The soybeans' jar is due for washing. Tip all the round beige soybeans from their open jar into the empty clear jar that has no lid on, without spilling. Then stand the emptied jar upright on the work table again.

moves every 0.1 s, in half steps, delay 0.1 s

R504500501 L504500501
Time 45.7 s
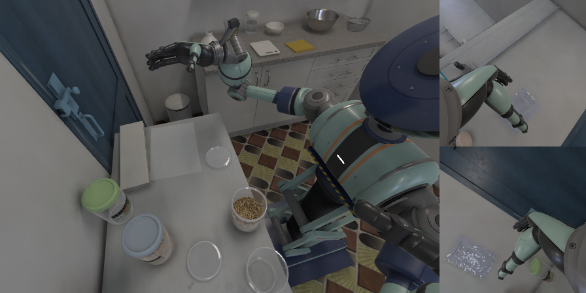C552 R466565367460493409409496540096t515488623i521606624m504606625r487607622e521638446 L523536251413483546537536585096t515512623i521394624m504394625r487393622e559628225

Rt500499499i500502499
Rt500492497i500509496m500505498r500503499
Rt499485492i500518490m500512493r500509495
Rt500480487i500521485m500520486r500516490
Rt501483486i500517487m500515488r500517488
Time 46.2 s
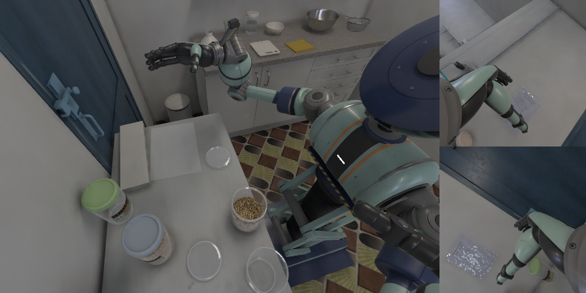C552 R466565367460493409409496540096t515478619i521615620m504614621r487612619e521638446 L523536251413483546537536585096t515512623i521394624m504394625r487393622e559629225

Rt499490492i500510490m500510492
Rt500495495i500505494m500507494r500507494
Rt500498497r500506495
Rt501499498i500501499
R504498499
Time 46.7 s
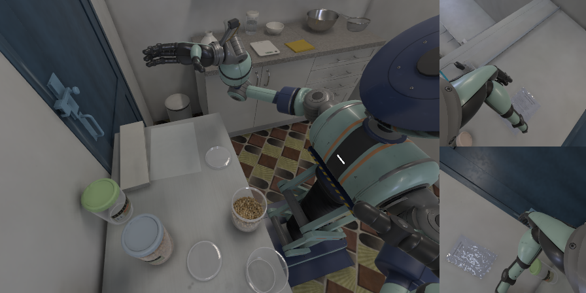C552 R466565367460493409409496540096t515464606i521629607m504630608r487630606e521638446 L523536251413483546537536585096t515512623i521394624m504394625r487393622e559629225

R505502491504498501500r500501499
R509510477510492501500
R513520463516488504500e497498495
R519530450520484505500e498492498
R525540439526480504500e496492497
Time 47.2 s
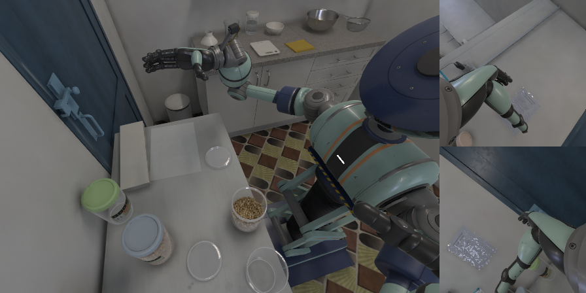C552 R468569361466500406406491534096t515464606i521630607m504631608r487631605e521637446 L523536251413483546537536585096t515512623i521394624m504394625r487393622e559629225

R530552431530474504500e498490500
R534564428532470504500e500490502
R538574429534468505500e500486502
R542584433534466503500e500488502
R547592440532464502500e501490504
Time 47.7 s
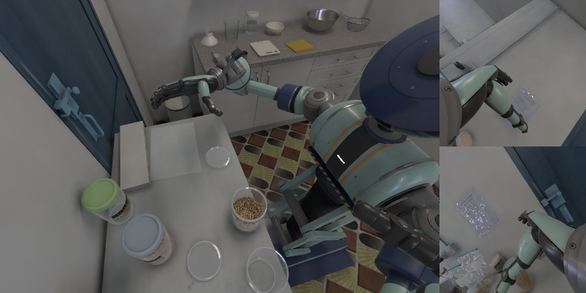C552 R478589340493529405402482502096t515464606i521630607m504631608r487631605e523632449 L523536251413483546538536585096t515512623i521394624m504394625r487393622e559629225

R550596448528464500500e505488509
R550598458527466498500e503490506
R551594469523466497500e505488509
R549594479519468495500e503490505
R544586488513472494500e505492507
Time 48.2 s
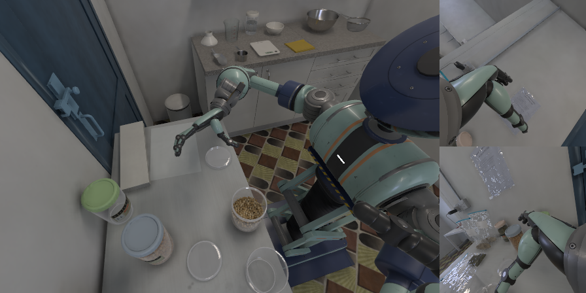C552 R491614331520548415406486470096t515464606i521630607m504631608r487631605e526628453 L523536251413483546538536585096t515512623i521394624m504394625r487393622e559629225

R541582496509476491500e504492503
R536570501507480491500e503492505
R534564505505484491500e502494502
R529554506501488492500e502494502
R523546507501492492500e500500500
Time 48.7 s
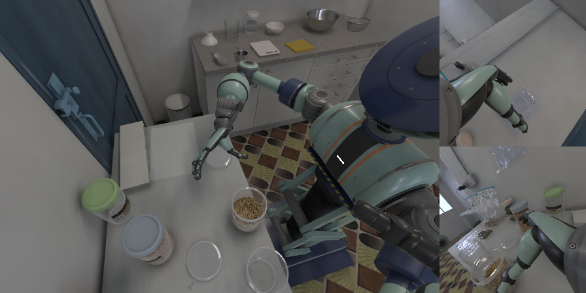C552 R501634331539551424413496452096t515464606i521630607m504631608r487631605e530625458 L523536251413483546538536585096t515512623i521394624m504394625r487393622e559629225

R519538509501494494500e497502495
R517532508499496494500e496500497
R513522506499498496500e495502495
R510512503500498498500e489502490
Re488502488
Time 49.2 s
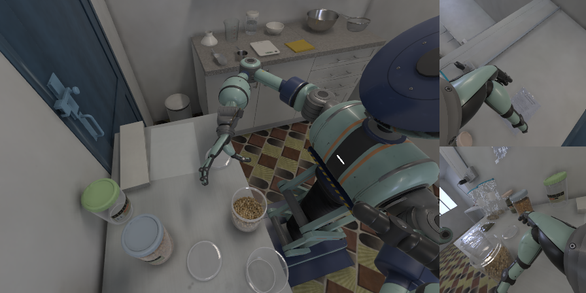C552 R504642333545548425414500448096t515464606i521630607m504631608r487631605e533624461 L523536251413483546538536585096t515512623i521394624m504394625r487393622e559629225

hold
hold
hold
hold
R506498499
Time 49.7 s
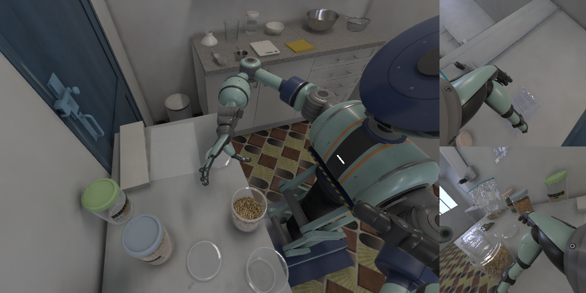C552 R504643333546549425415500448096t515464606i521630607m504631608r487631605e533623461 L523536251413483546538536585096t515512623i521394624m504394625r487393622e559629225

hold
R506498499
hold
hold
R510502487
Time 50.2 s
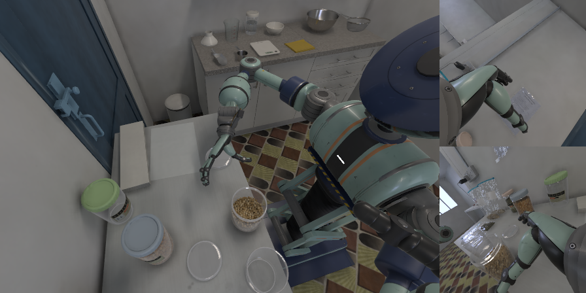C552 R505643333546549425415500448096t515464606i521630607m504631608r487631605e533623461 L523536251413483546538536585096t515512623i521394624m504394625r487393622e559629225

R518508472
R529520452
R537528436
R544536429500500498500
R546540432
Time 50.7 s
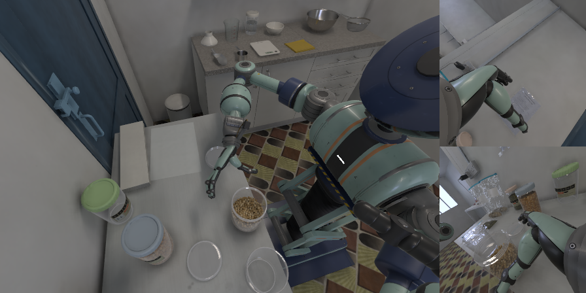C552 R511647322546549426415500447096t515464606i521630607m504631608r487631605e527624455 L523536251413483546537536585096t515512623i521394624m504394625r487393622e559629225

R540536441500502500500
R533528454t500502502i500497502m500498502r500497502
R522518471t500505505i500494505m500495505r500494505
R514510484
R507504493t500504504m500496504
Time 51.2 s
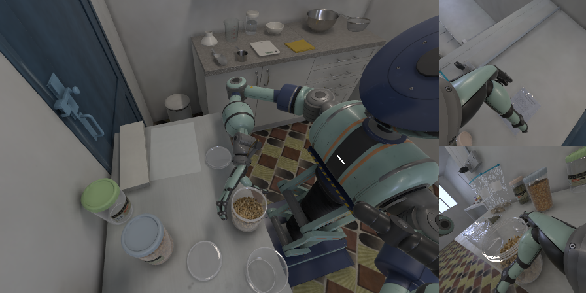C552 R518655310546548425415500448096t515467610i521625611m504627612r487626609e518636442 L523536251413483546537536585096t515512623i521394624m504394625r487393622e559629225

Rt500503501i500499500m500499499r500496503
R504500499
Rt500504502i500497501m500498500r500496503
Rr500497503
Ri500498502r500498502
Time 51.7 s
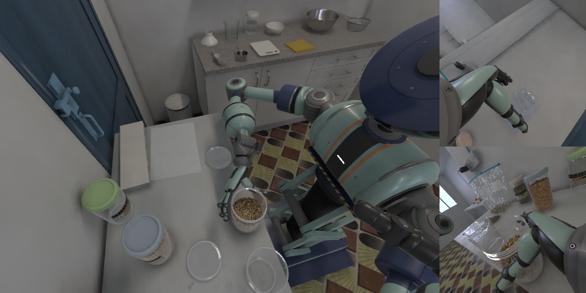C552 R519655309546548425415500448096t516470611i521623612m504625612r487622612e518637441 L523536251413483546537536585096t515512623i521394624m504394625r487393622e559629225

Rt499502502
hold
Ri500499501m500500501r500499500
Rt500502501i500498501m500499501r500499501
Rt500503502i500497502m500498502r500498501
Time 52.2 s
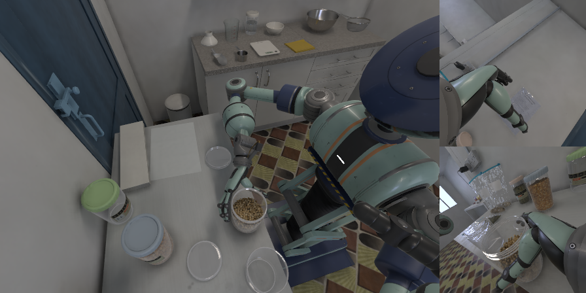C552 R519655309546549425414500448096t515473614i521621614m504624613r487620614e518637441 L523536251413483546538536585096t515512623i521394624m504394625r487393622e559629225

Rt500506503i500496502m500496502r500497502
Rt500502501i500500501m500499502r500497502
Rt500504503i500498503m500497504r500494504
Rt500506504i500495505m500494506r500492505
Rt500508505i500490506m500490506r500490505
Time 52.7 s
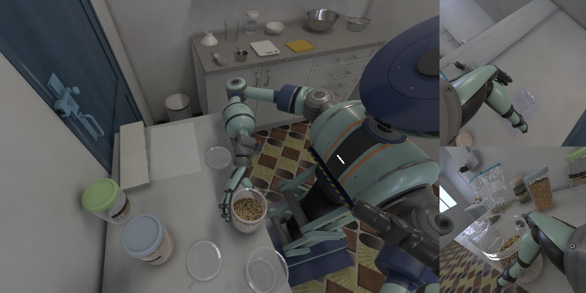C552 R519655309546548425415500448096t515478617i521619617m504620617r488615617e518637441 L523536251413483546538536585096t515512623i521394624m504394625r487393622e559629225

Rt501502502i500488507m500489507r500489503
Rt501493496i500497501m500489505r500489502
Rm500489503r500493501
Rm500488501r500495500
Rt500514505i500494502m500502498r500505500
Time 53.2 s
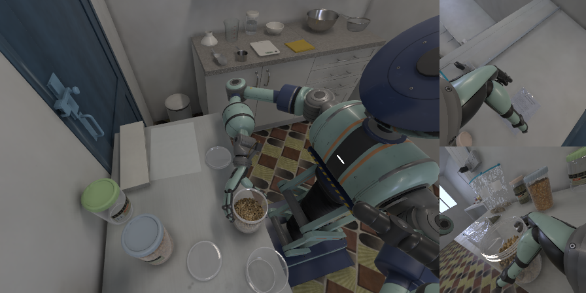C552 R518655309545548425414500448096t515475616i521611621m504604625r488601622e518637441 L523536251413483546538536585096t515512623i521394624m504394625r487393622e559629225

Rt500528508i500487504m500500499
Rt501538508i500481505m500496500
Rt501528505i499483504m500489501r500501500
Rt501529504i499479506m500484503r500495501
Rt500527503
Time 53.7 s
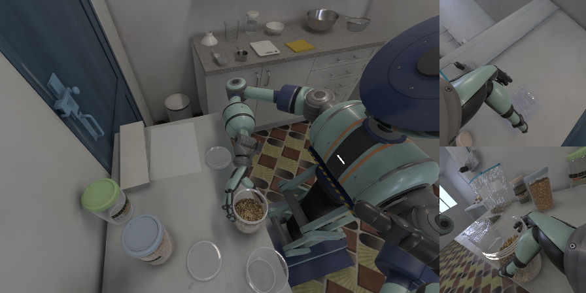C552 R519655309546548425415500448096t516490623i521605623m504604624r488606622e518637441 L523536251413483546537536585096t515512623i521394624m504394625r487393622e559629225

Rm500487502r500495501
Ri499480504r500497500
hold
hold
R504494499t499528503r500498500
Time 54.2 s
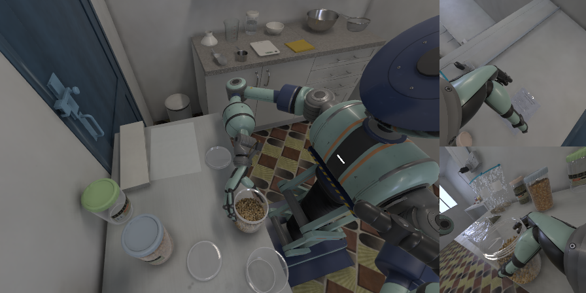C552 R519655310545548425415500448096t516489623i521604624m504601626r488599622e518637441 L523536251413483546537536585096t515512623i521394624m504394625r487393622e559629225

R504482499
R503462492
R502444488500500502500t502537503i500475504m501485500r500497500
R501432480501502508500t502541503i500474503m501485499
R500426472504504513500e473452460
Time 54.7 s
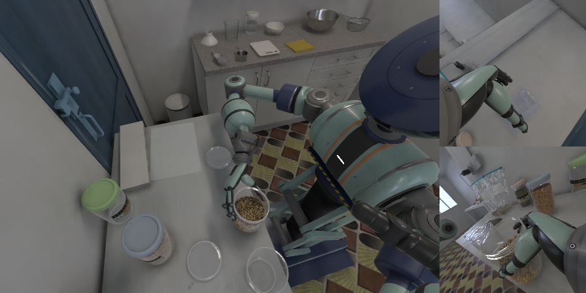C552 R518647308545549425414500448096t514490623i521604624m503601626r487599622e517633440 L523536251413483546538536585096t515512623i521394624m504394625r487393622e559629225

R498428467507508521500t502542503r501496500e471452449
R497436465510512528500e472452442
R500450468512514532500e474460440
R500450470511514534500e478456438
R504460472511512534500e484456439
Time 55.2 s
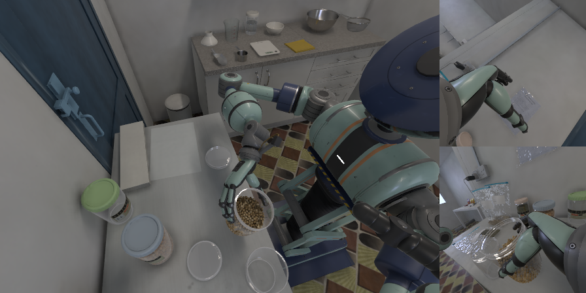C552 R516632299525563427412484456096t514490623i521602624m503601625r488599622e510620427 L523536251413483546537536585096t515512623i521394624m504394625r487393622e559629225

R502462470511512536500 L506496503
R502472470513514536500t502542502i500475503r500495501
R502474472513514536500
R502480472513514536500
R502484472511514536500
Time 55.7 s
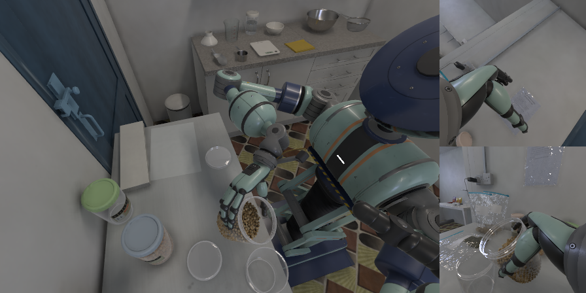C552 R514625291491575435417458463096t515490623i521602624m503601625r487598622e507605407 L523536251413483546537536585096t515512623i521394624m504394625r487393622e559629225

R502490470511514534500
R502494470513514534500
R502496470513514536500
R502496470513514536500
R504498474512512532500
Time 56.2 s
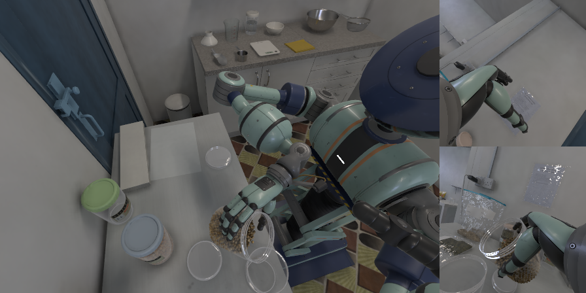C552 R512624284462574445428439467096t516490623i521602624m504601625r487598622e508598392 L523536251413483546537536585096t515512623i521394624m504394625r487393622e559629225

R503498478510510528500
R502500484507508521500
R503498490504506515500
hold
hold
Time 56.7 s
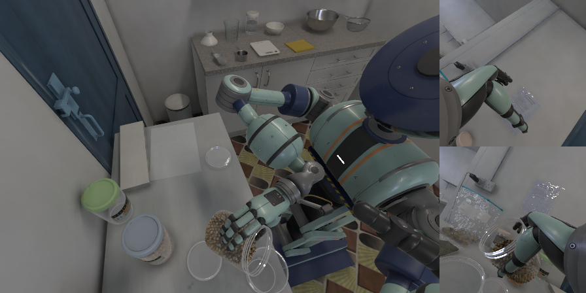C552 R511625279444569453438428468096t516490623i521602624m504601625r487597622e511594378 L523536251413483546537536585096t515512623i521394624m504394625r487393622e559629225

R504496503502500502500
hold
hold
hold
hold
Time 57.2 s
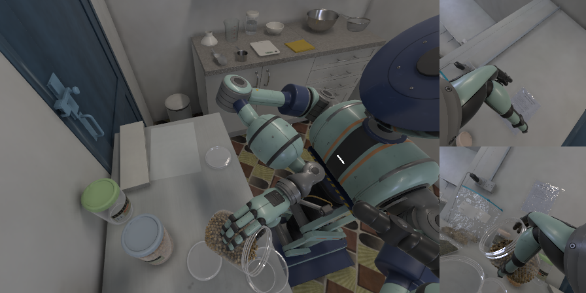C552 R511625279444569454439428467096t516490623i521602624m504601625r487597622e511594378 L523536251413483546538536585096t515512623i521394624m504394625r487393622e559629225

hold
hold
hold
hold
hold
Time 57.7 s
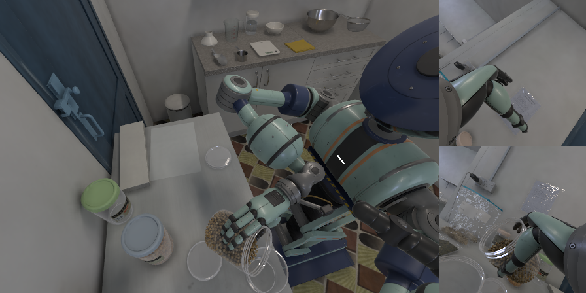C552 R511625279444569454439428467096t516490623i521602624m504601625r487597622e511594378 L523536251413483546538536585096t515512623i521394624m504394625r487393622e559629225

hold
hold
hold
hold
hold
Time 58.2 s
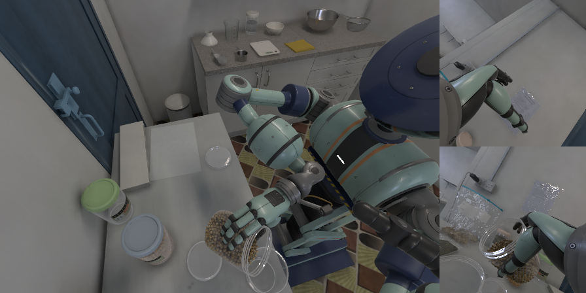C552 R511625279444569454439428467096t516490623i521602624m504601625r487597622e511594378 L523536251413483546538536585096t515512623i521394624m504394625r487393622e559629225

hold
hold
hold
hold
hold
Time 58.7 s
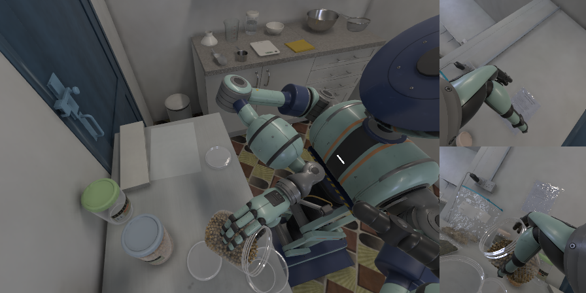C552 R511625279444569454439428467096t516490623i521602624m504601625r487597622e511594378 L523536251413483546538536585096t515512623i521394624m504394625r487393622e559629225

hold
hold
hold
hold
hold
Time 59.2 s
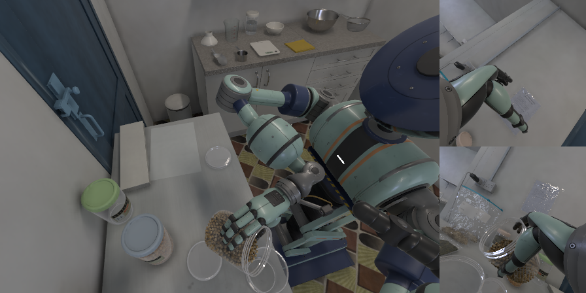C552 R511625279444569454439428467096t516490623i521602624m504601625r487597622e511594378 L523536251413483546538536585096t515512623i521394624m504394625r487393622e559629225

hold
hold
hold
hold
hold
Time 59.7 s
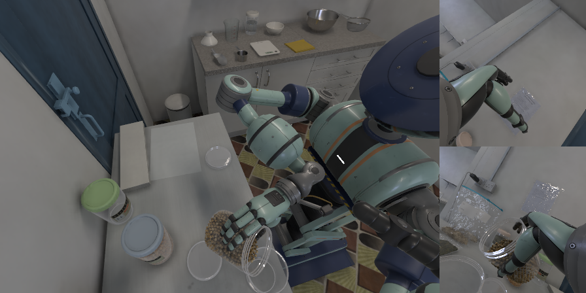C552 R511625279444569454439428467096t516490623i521602624m504601625r487597622e511594378 L523536251413483546538536585096t515512623i521394624m504394625r487393622e559629225

hold
hold
hold
hold
hold
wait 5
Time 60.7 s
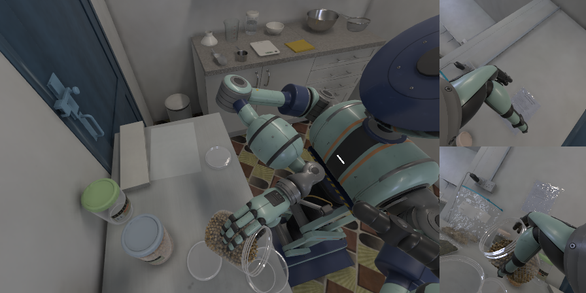C552 R511625279444569454439428467096t516490623i521602624m504601625r487597622e511594378 L523536251413483546538536585096t515512623i521394624m504394625r487393622e559629225

hold
hold
hold
hold
hold
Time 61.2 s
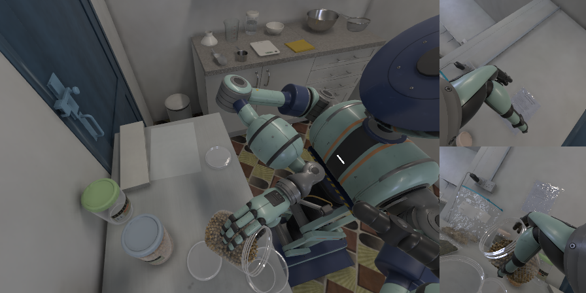C552 R511625279444569454439428467096t516490623i521602624m504601625r487597622e511594378 L523536251413483546538536585096t515512623i521394624m504394625r487393622e559629225

hold
hold
hold
hold
hold
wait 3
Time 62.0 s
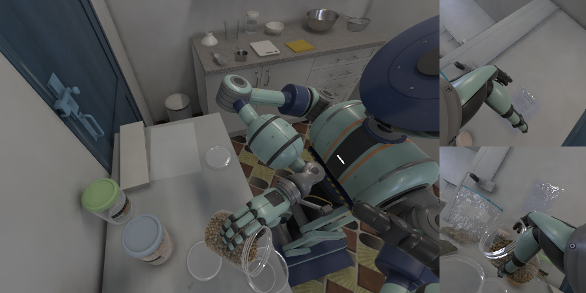C552 R511625279444569454439428467096t516490623i521602624m504601625r487597622e511594378 L523536251413483546538536585096t515512623i521394624m504394625r487393622e559629225

hold
hold
R506498501501500504500
R508500499505500509500
R510502499509500511500
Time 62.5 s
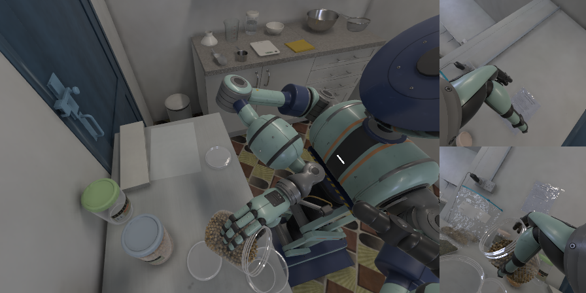C552 R511625279442568455440427466096t516490623i521602624m504601625r487597622e511593378 L523536251413483546538536585096t515512623i521394624m504394625r487393622e559629225

R510502499510500514500
R510504499510500516500
R510506501508500513500
R508506501507500511500
R508506499507500511500
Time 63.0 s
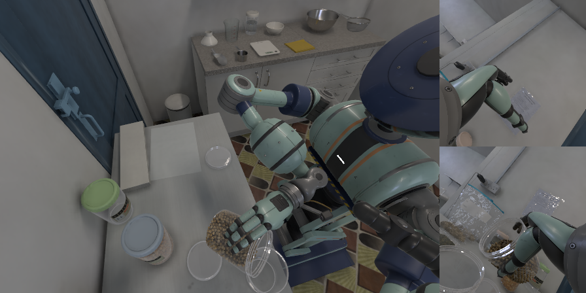C552 R512627279436565459448424461096t517490623i521602624m504601625r487597622e513592375 L523536251413483546538536585096t515512623i521394624m504394625r487393622e559629225

R508502499507500511500
R508500499507500509500
R508496499505500509500
R508496499505500507500
R508496499505500507500e504494499
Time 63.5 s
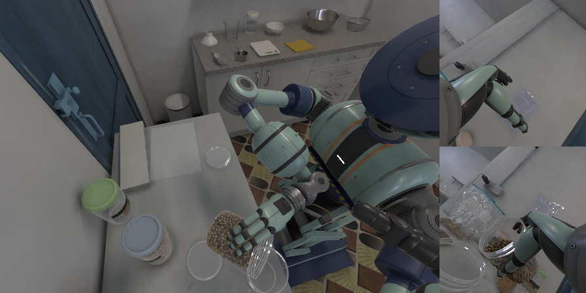C552 R513628279431562463454422457096t517490623i521602624m504600625r487597622e514590372 L523536251413483546538536585096t515512623i521394624m504394625r487393622e559629225

R508496499505500507500e508486497
R508494499505500509500e508482497
R508494499505500509500e511482495
R508496499505500507500e506490497
R508496499505500507500e502498498
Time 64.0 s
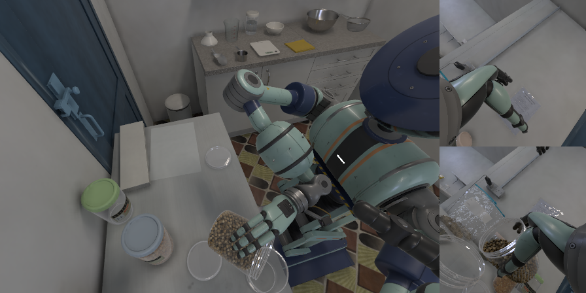C552 R513628278427559465459422454096t517490623i521602624m504600625r487597622e517585369 L523536251413483546538536585096t515512623i521394624m504394625r487393622e559628225

R506494499505500509500e500502498
R506496499505500509500
R508496499503500506500
R510496499503500506500
R508496499505500509500
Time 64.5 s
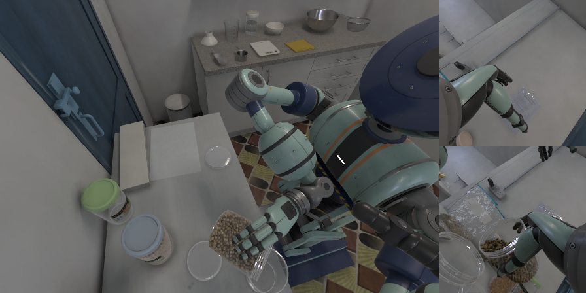C552 R514628278424556467463421451096t517490623i521602624m504600625r487597622e519583367 L523536251413483546538536585096t515512623i521394624m504394625r487393622e559629225

R508496497505500509500
R508494497505500507500
R508496499505500507500e492516503
R508496499505500507500e485524504
R506496499505500507500e485522504
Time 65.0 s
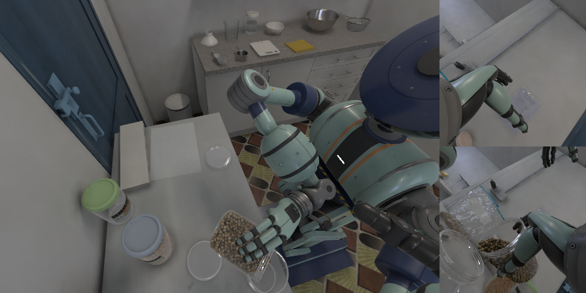C552 R515627277421553469468421447096t517490623i521602624m504600625r487597622e520583365 L523536251413483546537536585096t515512623i521394624m504394625r487393622e559629225

R506494499505500507500
R508496499507500507500
R510494499507500507500
R508494497505498507500
R508496497505498507500e493510505
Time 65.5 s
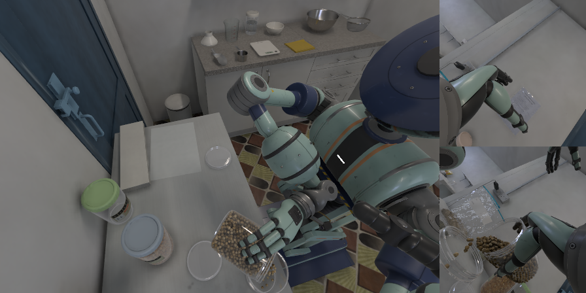C552 R516627277418550472472422443096t517490623i521602624m504600625r487597622e520584364 L523536251413483546538536585096t515512623i521394624m504394625r487393622e559629225

R506498499507500507500
R508496499507500505500
R508494497505500507500
R510496497505500507500
R508496499505500507500
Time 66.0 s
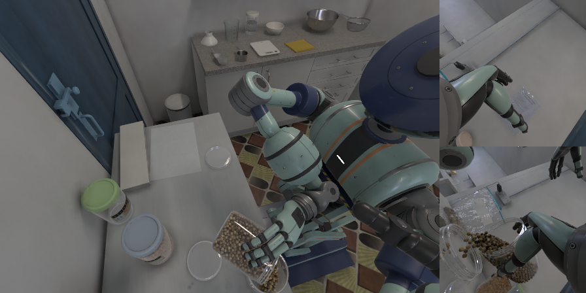C552 R517627276415547474477424439096t517490623i521602624m504600625r487597622e522583362 L523536251413483546538536585096t515512623i521394624m504394625r487393622e559629225

R506496499505500507500e493508505
R506496499507500507500
R508496497507500505500
R508494497505500505500
R508494497505498507500
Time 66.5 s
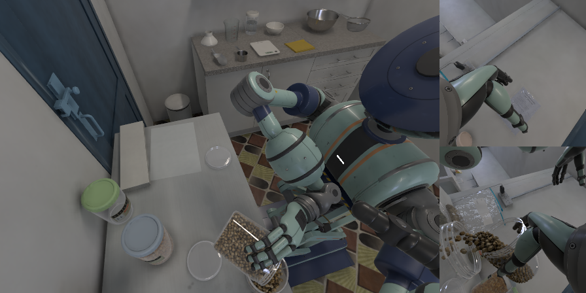C552 R517626275414544476480427435096t517490623i521602624m504600625r487597622e523582361 L523536251413483546538536585096t515512623i521394624m504394625r487393622e559629225

R508496499505498507500e492510503
R508496499507500507500e490512503
R506496497507500505500e494508503
R506496497505500505500
R508496497505500507500
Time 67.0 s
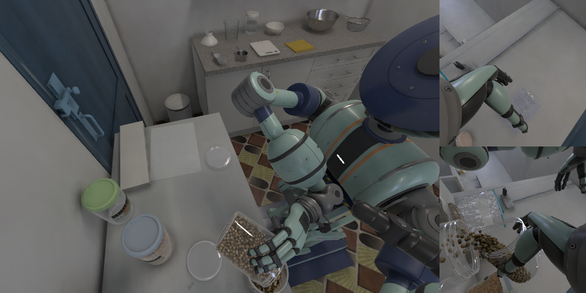C552 R518626274411541478485430431096t517490623i521602624m504600625r487597622e524582360 L523536251413483546538536585096t515512623i521394624m504394625r487393622e559629225

hold
hold
hold
hold
R506496501502500502500
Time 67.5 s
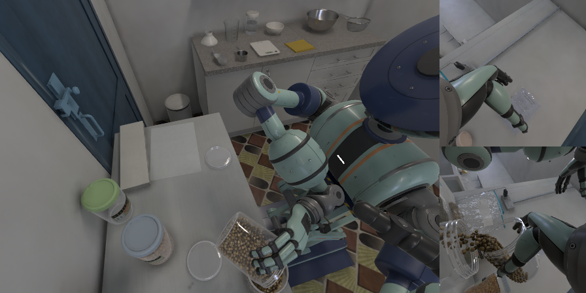C552 R519625274410539479486430430096t517490623i521602624m504600625r487597622e524581359 L523536251413483546538536585096t515512623i521394624m504394625r487393622e559629225

R508496499503500505500
R508496497505500507500e492510503
R508496497507500507500
R508498497507500505500
R508498497505500505500
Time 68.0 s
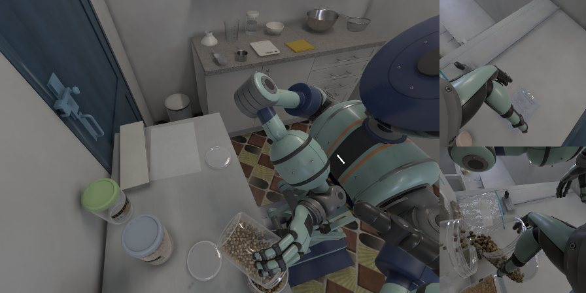C552 R520625273409536481489433426096t517490623i521602624m504600625r487597622e525581358 L523536251413483546538536585096t515512623i521394624m504394625r487393622e559629225

R508496499505500507500
R506496499505500507500e494508503
R506498497505500507500
R506498497505500505500
R508498497505500505500
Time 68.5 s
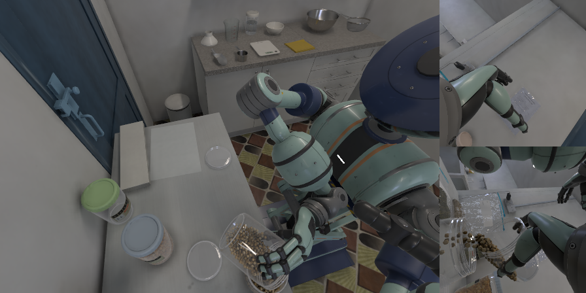C552 R520625273407532482493436423096t517490623i521602624m504600625r487597622e526580357 L523536251413483546538536585096t515512623i521394624m504394625r487393622e559629225

R508498497505500507500
R508498499505500507500e494508501
R508496499505500505500e492512503
R508498497505500505500e492510503
R506498497505500507500e496508499
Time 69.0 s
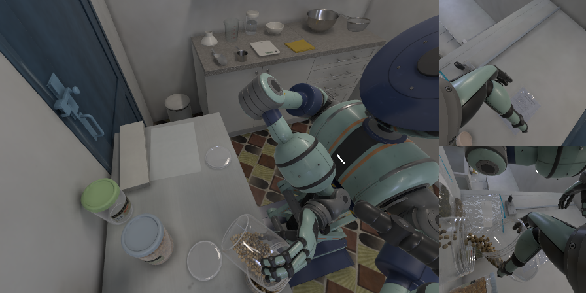C552 R522624272405528484496440420096t517490623i521602624m504600625r487597622e528580355 L523536251413483546538536585096t515512623i521394624m504394625r487393622e559629225

R508498497507500509500
R510498497507500509500
R510498497509502509500
R509498495509502509500e496508497
R511500495509500509500e494510497
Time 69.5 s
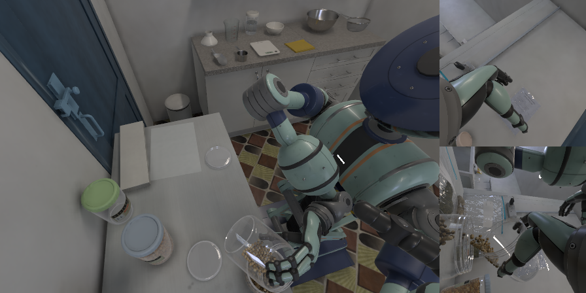C552 R523624271403521486500446416096t517490623i521602624m504601625r487597622e530579353 L523536251413483546537536585096t515512623i521394624m504394625r487393622e559629225

R513500496509500509500e497508495
R513498496509500511500e501504494
R511500495511502512500e503504494
R511500495511502512500e503506494
R511500495509500511500e501506494
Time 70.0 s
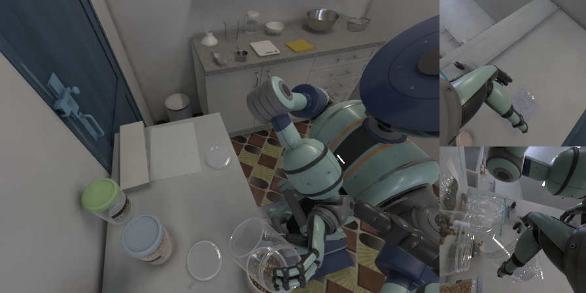C552 R525624270402514488504453412096t517490623i521602624m504601625r487597622e532579350 L523536251413483546537536585096t515512623i521394624m504394625r487393622e559629225

R508500497505500507500
hold
hold
hold
hold
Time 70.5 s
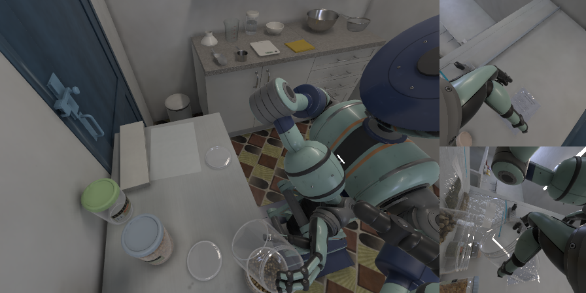C552 R526624269401510489506456410096t517490623i521602624m504601625r487597622e534578348 L523536251413483546538536585096t515512623i521394624m504394625r487393622e559629225

R504490501499500496500e482510516
R504482501495500491500e471516522
R501476504492498483500e457524534
R499472508487498474500e446534543
R496478514486498468500e441546546
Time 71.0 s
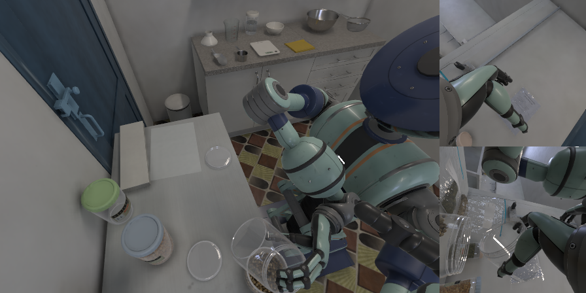C552 R526621270403519487502452412096t517490623i521602624m504601625r487597622e530580351 L523536251413483546538536585096t515512623i521394624m504394625r487393622e559628225

R495486520485498466500e447542549
R495494523485498466500e455536548
R497496524484498468500e465522550
R495498523484498468500e473508551
R495498523485498466500e478498554
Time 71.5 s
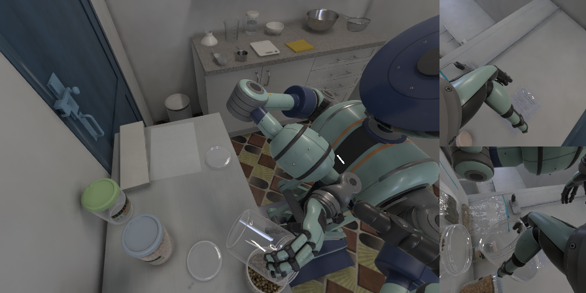C552 R524620275415549481485442420096t516490623i521602624m504601625r487597622e519587364 L523536251413483546538536585096t515512623i521394624m504394625r487393622e559629225

R495498523485498466500e474506557
R495500523485498466500
R495500523485498464500
R492500525485498466500
R492502525485498466500
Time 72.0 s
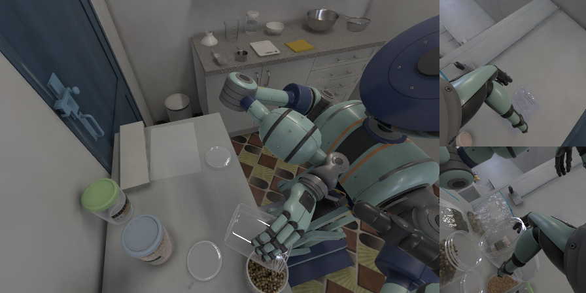C552 R523621280433569472468439428096t516490623i521602624m504601625r487597622e514589374 L523536251413483546538536585096t515512623i521394624m504394625r487393622e559629225

R494502525485500466500
R493500523485500466500
R493500523485498466500
R492502525485498466500
R492504525485498466500
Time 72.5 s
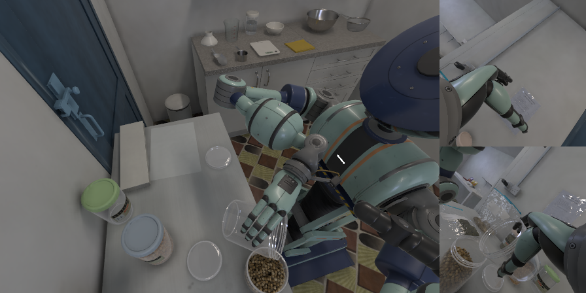C552 R521622286458582461449443436096t516490623i521602624m504601625r487597622e508598387 L523536251413483546538536585096t515512623i521394624m504394625r487393622e559629225

R492506525487498466500
R492506525487498466500
R493506523485498466500
R493508523485498466500
R492512525485498466500e499570552
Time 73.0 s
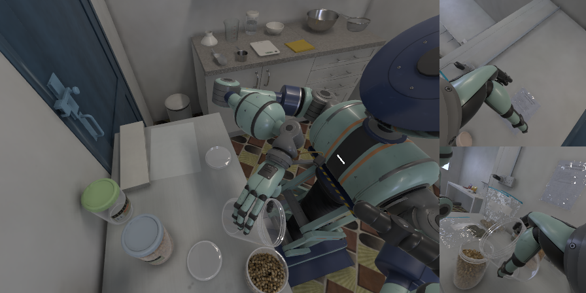C552 R520624293488584448432455442096t516490623i521602624m504601625r487597622e505612404 L523536251413483546538536585096t515512623i521394624m504394625r487393622e559629225

R492514525485498466500e501580551 Le495518507
R492520525485498466500
R493522523485498466500
R495532523485498466500t501542502i499475503m500485500
R493532523485498466500
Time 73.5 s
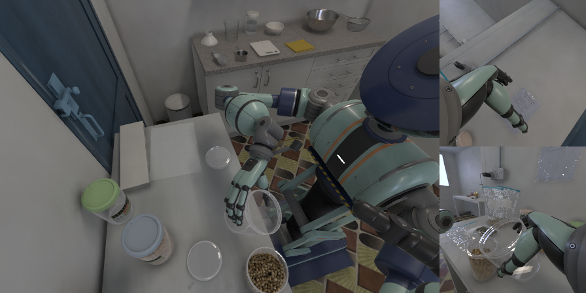C552 R518629298513577437422469446096t516490623i521602624m504601625r487597622e506625414 L523536251413483546538536585096t515512623i521394624m504394625r487393622e559629226

R492536525485498466500
R492538525485500466500
R494540525485498466500
R494544527486498468500
R494550527489500476500
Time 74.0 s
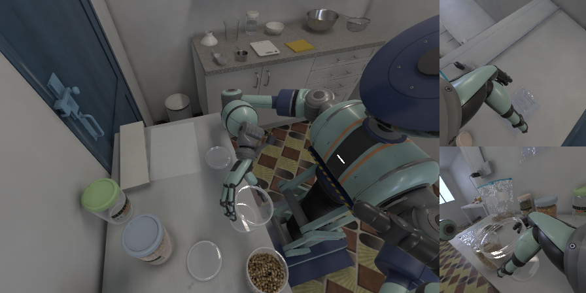C552 R516638304536559428415488448096t516490623i521602624m504600625r487597622e512640429 L523536251413483546538536585096t515512623i521394624m504394625r487393622e559629226

R496554526492500485500
R500552518497498492500
R501546510
R502534502
R502520500
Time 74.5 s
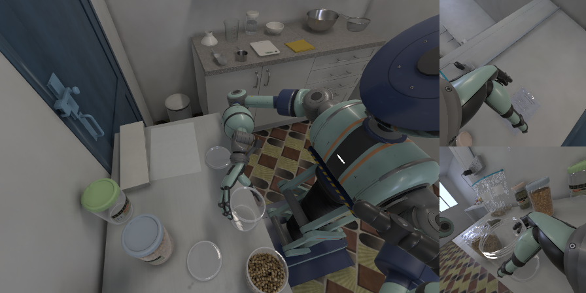C552 R515651309543551425415495448096t516490623i521602624m503600625r487597622e520649438 L523536251413483546538536585096t515512623i521394624m504394625r487393622e559629226

R504508499
hold
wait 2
R504502501
R504506501
R504510501
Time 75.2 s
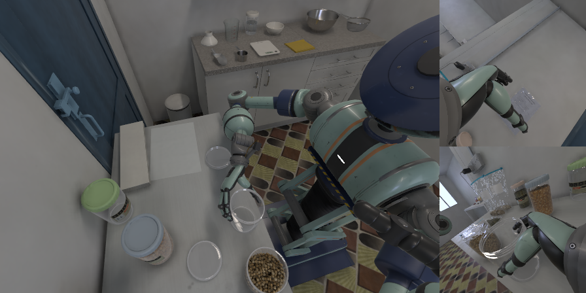C552 R515654309542552426415495448096t516490623i521602624m503601625r487597622e521651439 L523536251413483546538536585096t515512623i521394624m504394625r487393622e559629226

R504510501
R504510501
R504498501 L504500501
Rt498542502
hold
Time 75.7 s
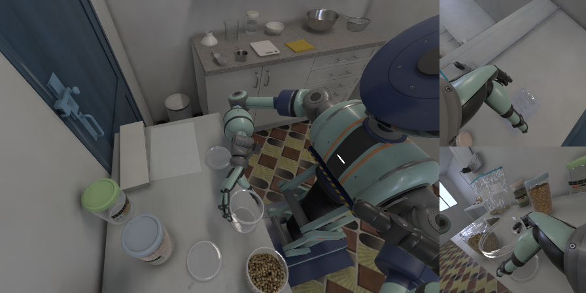C552 R515655309542552426415495448096t518490623i521602624m504600625r487597622e521652439 L523536251413483546538536585096t515512623i521394624m504394625r487393622e559629226

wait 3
Rt498539502i500476503m501486500
Rt499519503i500489502m500493500r500498500
Rt501500500i500500501m499500500r500501500
Rt501500500i500501500m500501500
Rt500500501r500501500
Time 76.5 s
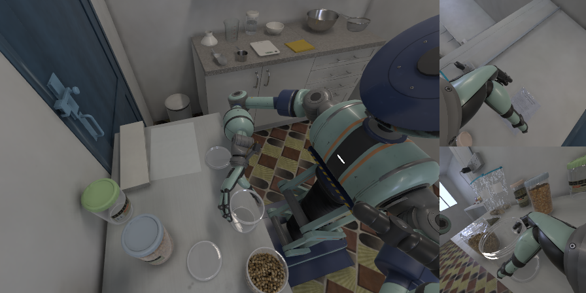C552 R515655309542552426415495448096t517487623i521605624m503602625r487598622e521652439 L523536251413483546538536585096t515512623i521394624m504394625r487393622e559629226

Ri500498501m500501500r500501500
Rt499501501i500499501m500501500r500502500
Rt500501500i500502500m500505500r500506500
Rt499500500i500502499m500508498r500510498
Rt499499498i499505497m500510496r500512496
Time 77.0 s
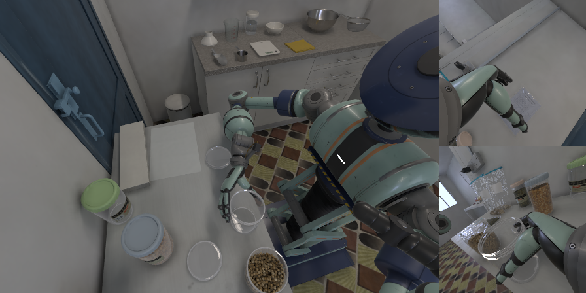C552 R515655309542552426415495448096t516480620i522612622m503606625r487603622e521652439 L523536251413483546538536585096t515512623i521394624m504394625r487393622e559629226

Rt498497496i499505496m500510494r500510495
Rt500493493i499506494m501510493r501509495
Rt498492493i500513490m501510493r501508494
Rt500494496i501510492r500509494
Ri501505496r500507495
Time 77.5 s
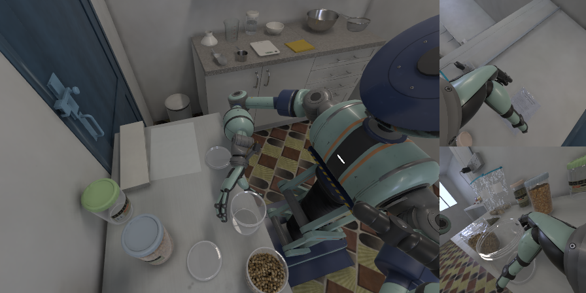C552 R515655309542552426415495448096t515471612i520621615m504621616r488618614e521652439 L523536251413483546538536585096t515512623i521394624m504394625r487393622e559629226

R501494506t501496498i500503497m500504496r500508494
R496488516t500494495i500505495m500507494r500508493
R485476532t500494494r500507494
R475464551
R469448562
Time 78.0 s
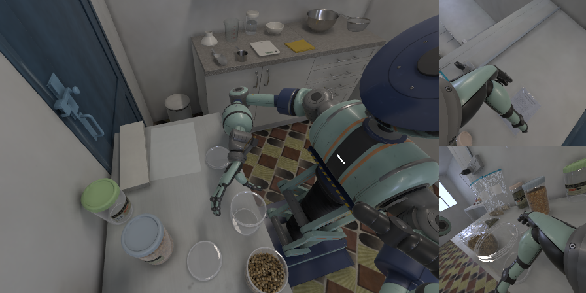C552 R511650315542552426415495448096t515464606i521629608m504630609r488630605e523646445 L523536251413483546538536585096t515512623i521394624m504394625r487393622e559629226

R469436562i500501499
R474426555
R480416546
R485422534
R491442521
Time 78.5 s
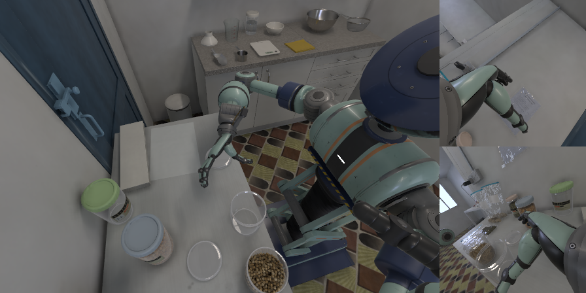C552 R504633328542552426415495448096t515464606i521630607m504630609r488631604e528635454 L523536251413483546538536585096t515512623i521394624m504394625r487393622e559629226

R496468512
hold
hold
hold
hold
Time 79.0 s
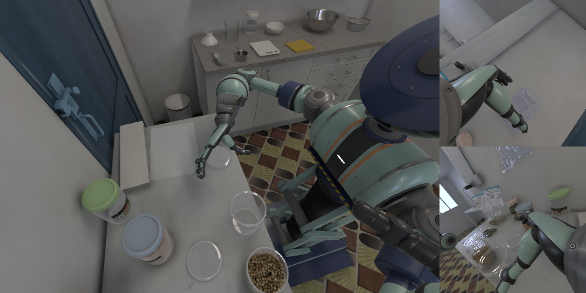C552 R503628330542552426415495448096t515464606i521630607m504630609r488631604e528632455 L523536251413483546538536585096t515512623i521394624m504394625r487393622e559629226

hold
hold
hold
hold
hold
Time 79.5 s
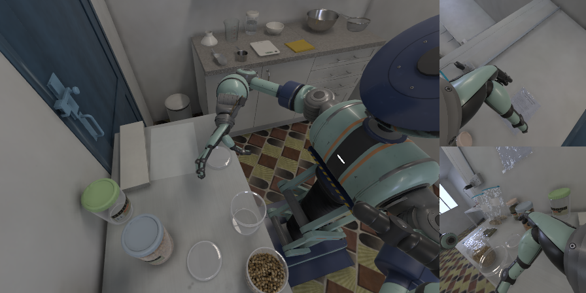C552 R503628330542552426415495448096t515464606i521630607m504630609r488631604e528632455 L523536251413483546538536585096t515512623i521394624m504394625r487393622e559629226

done
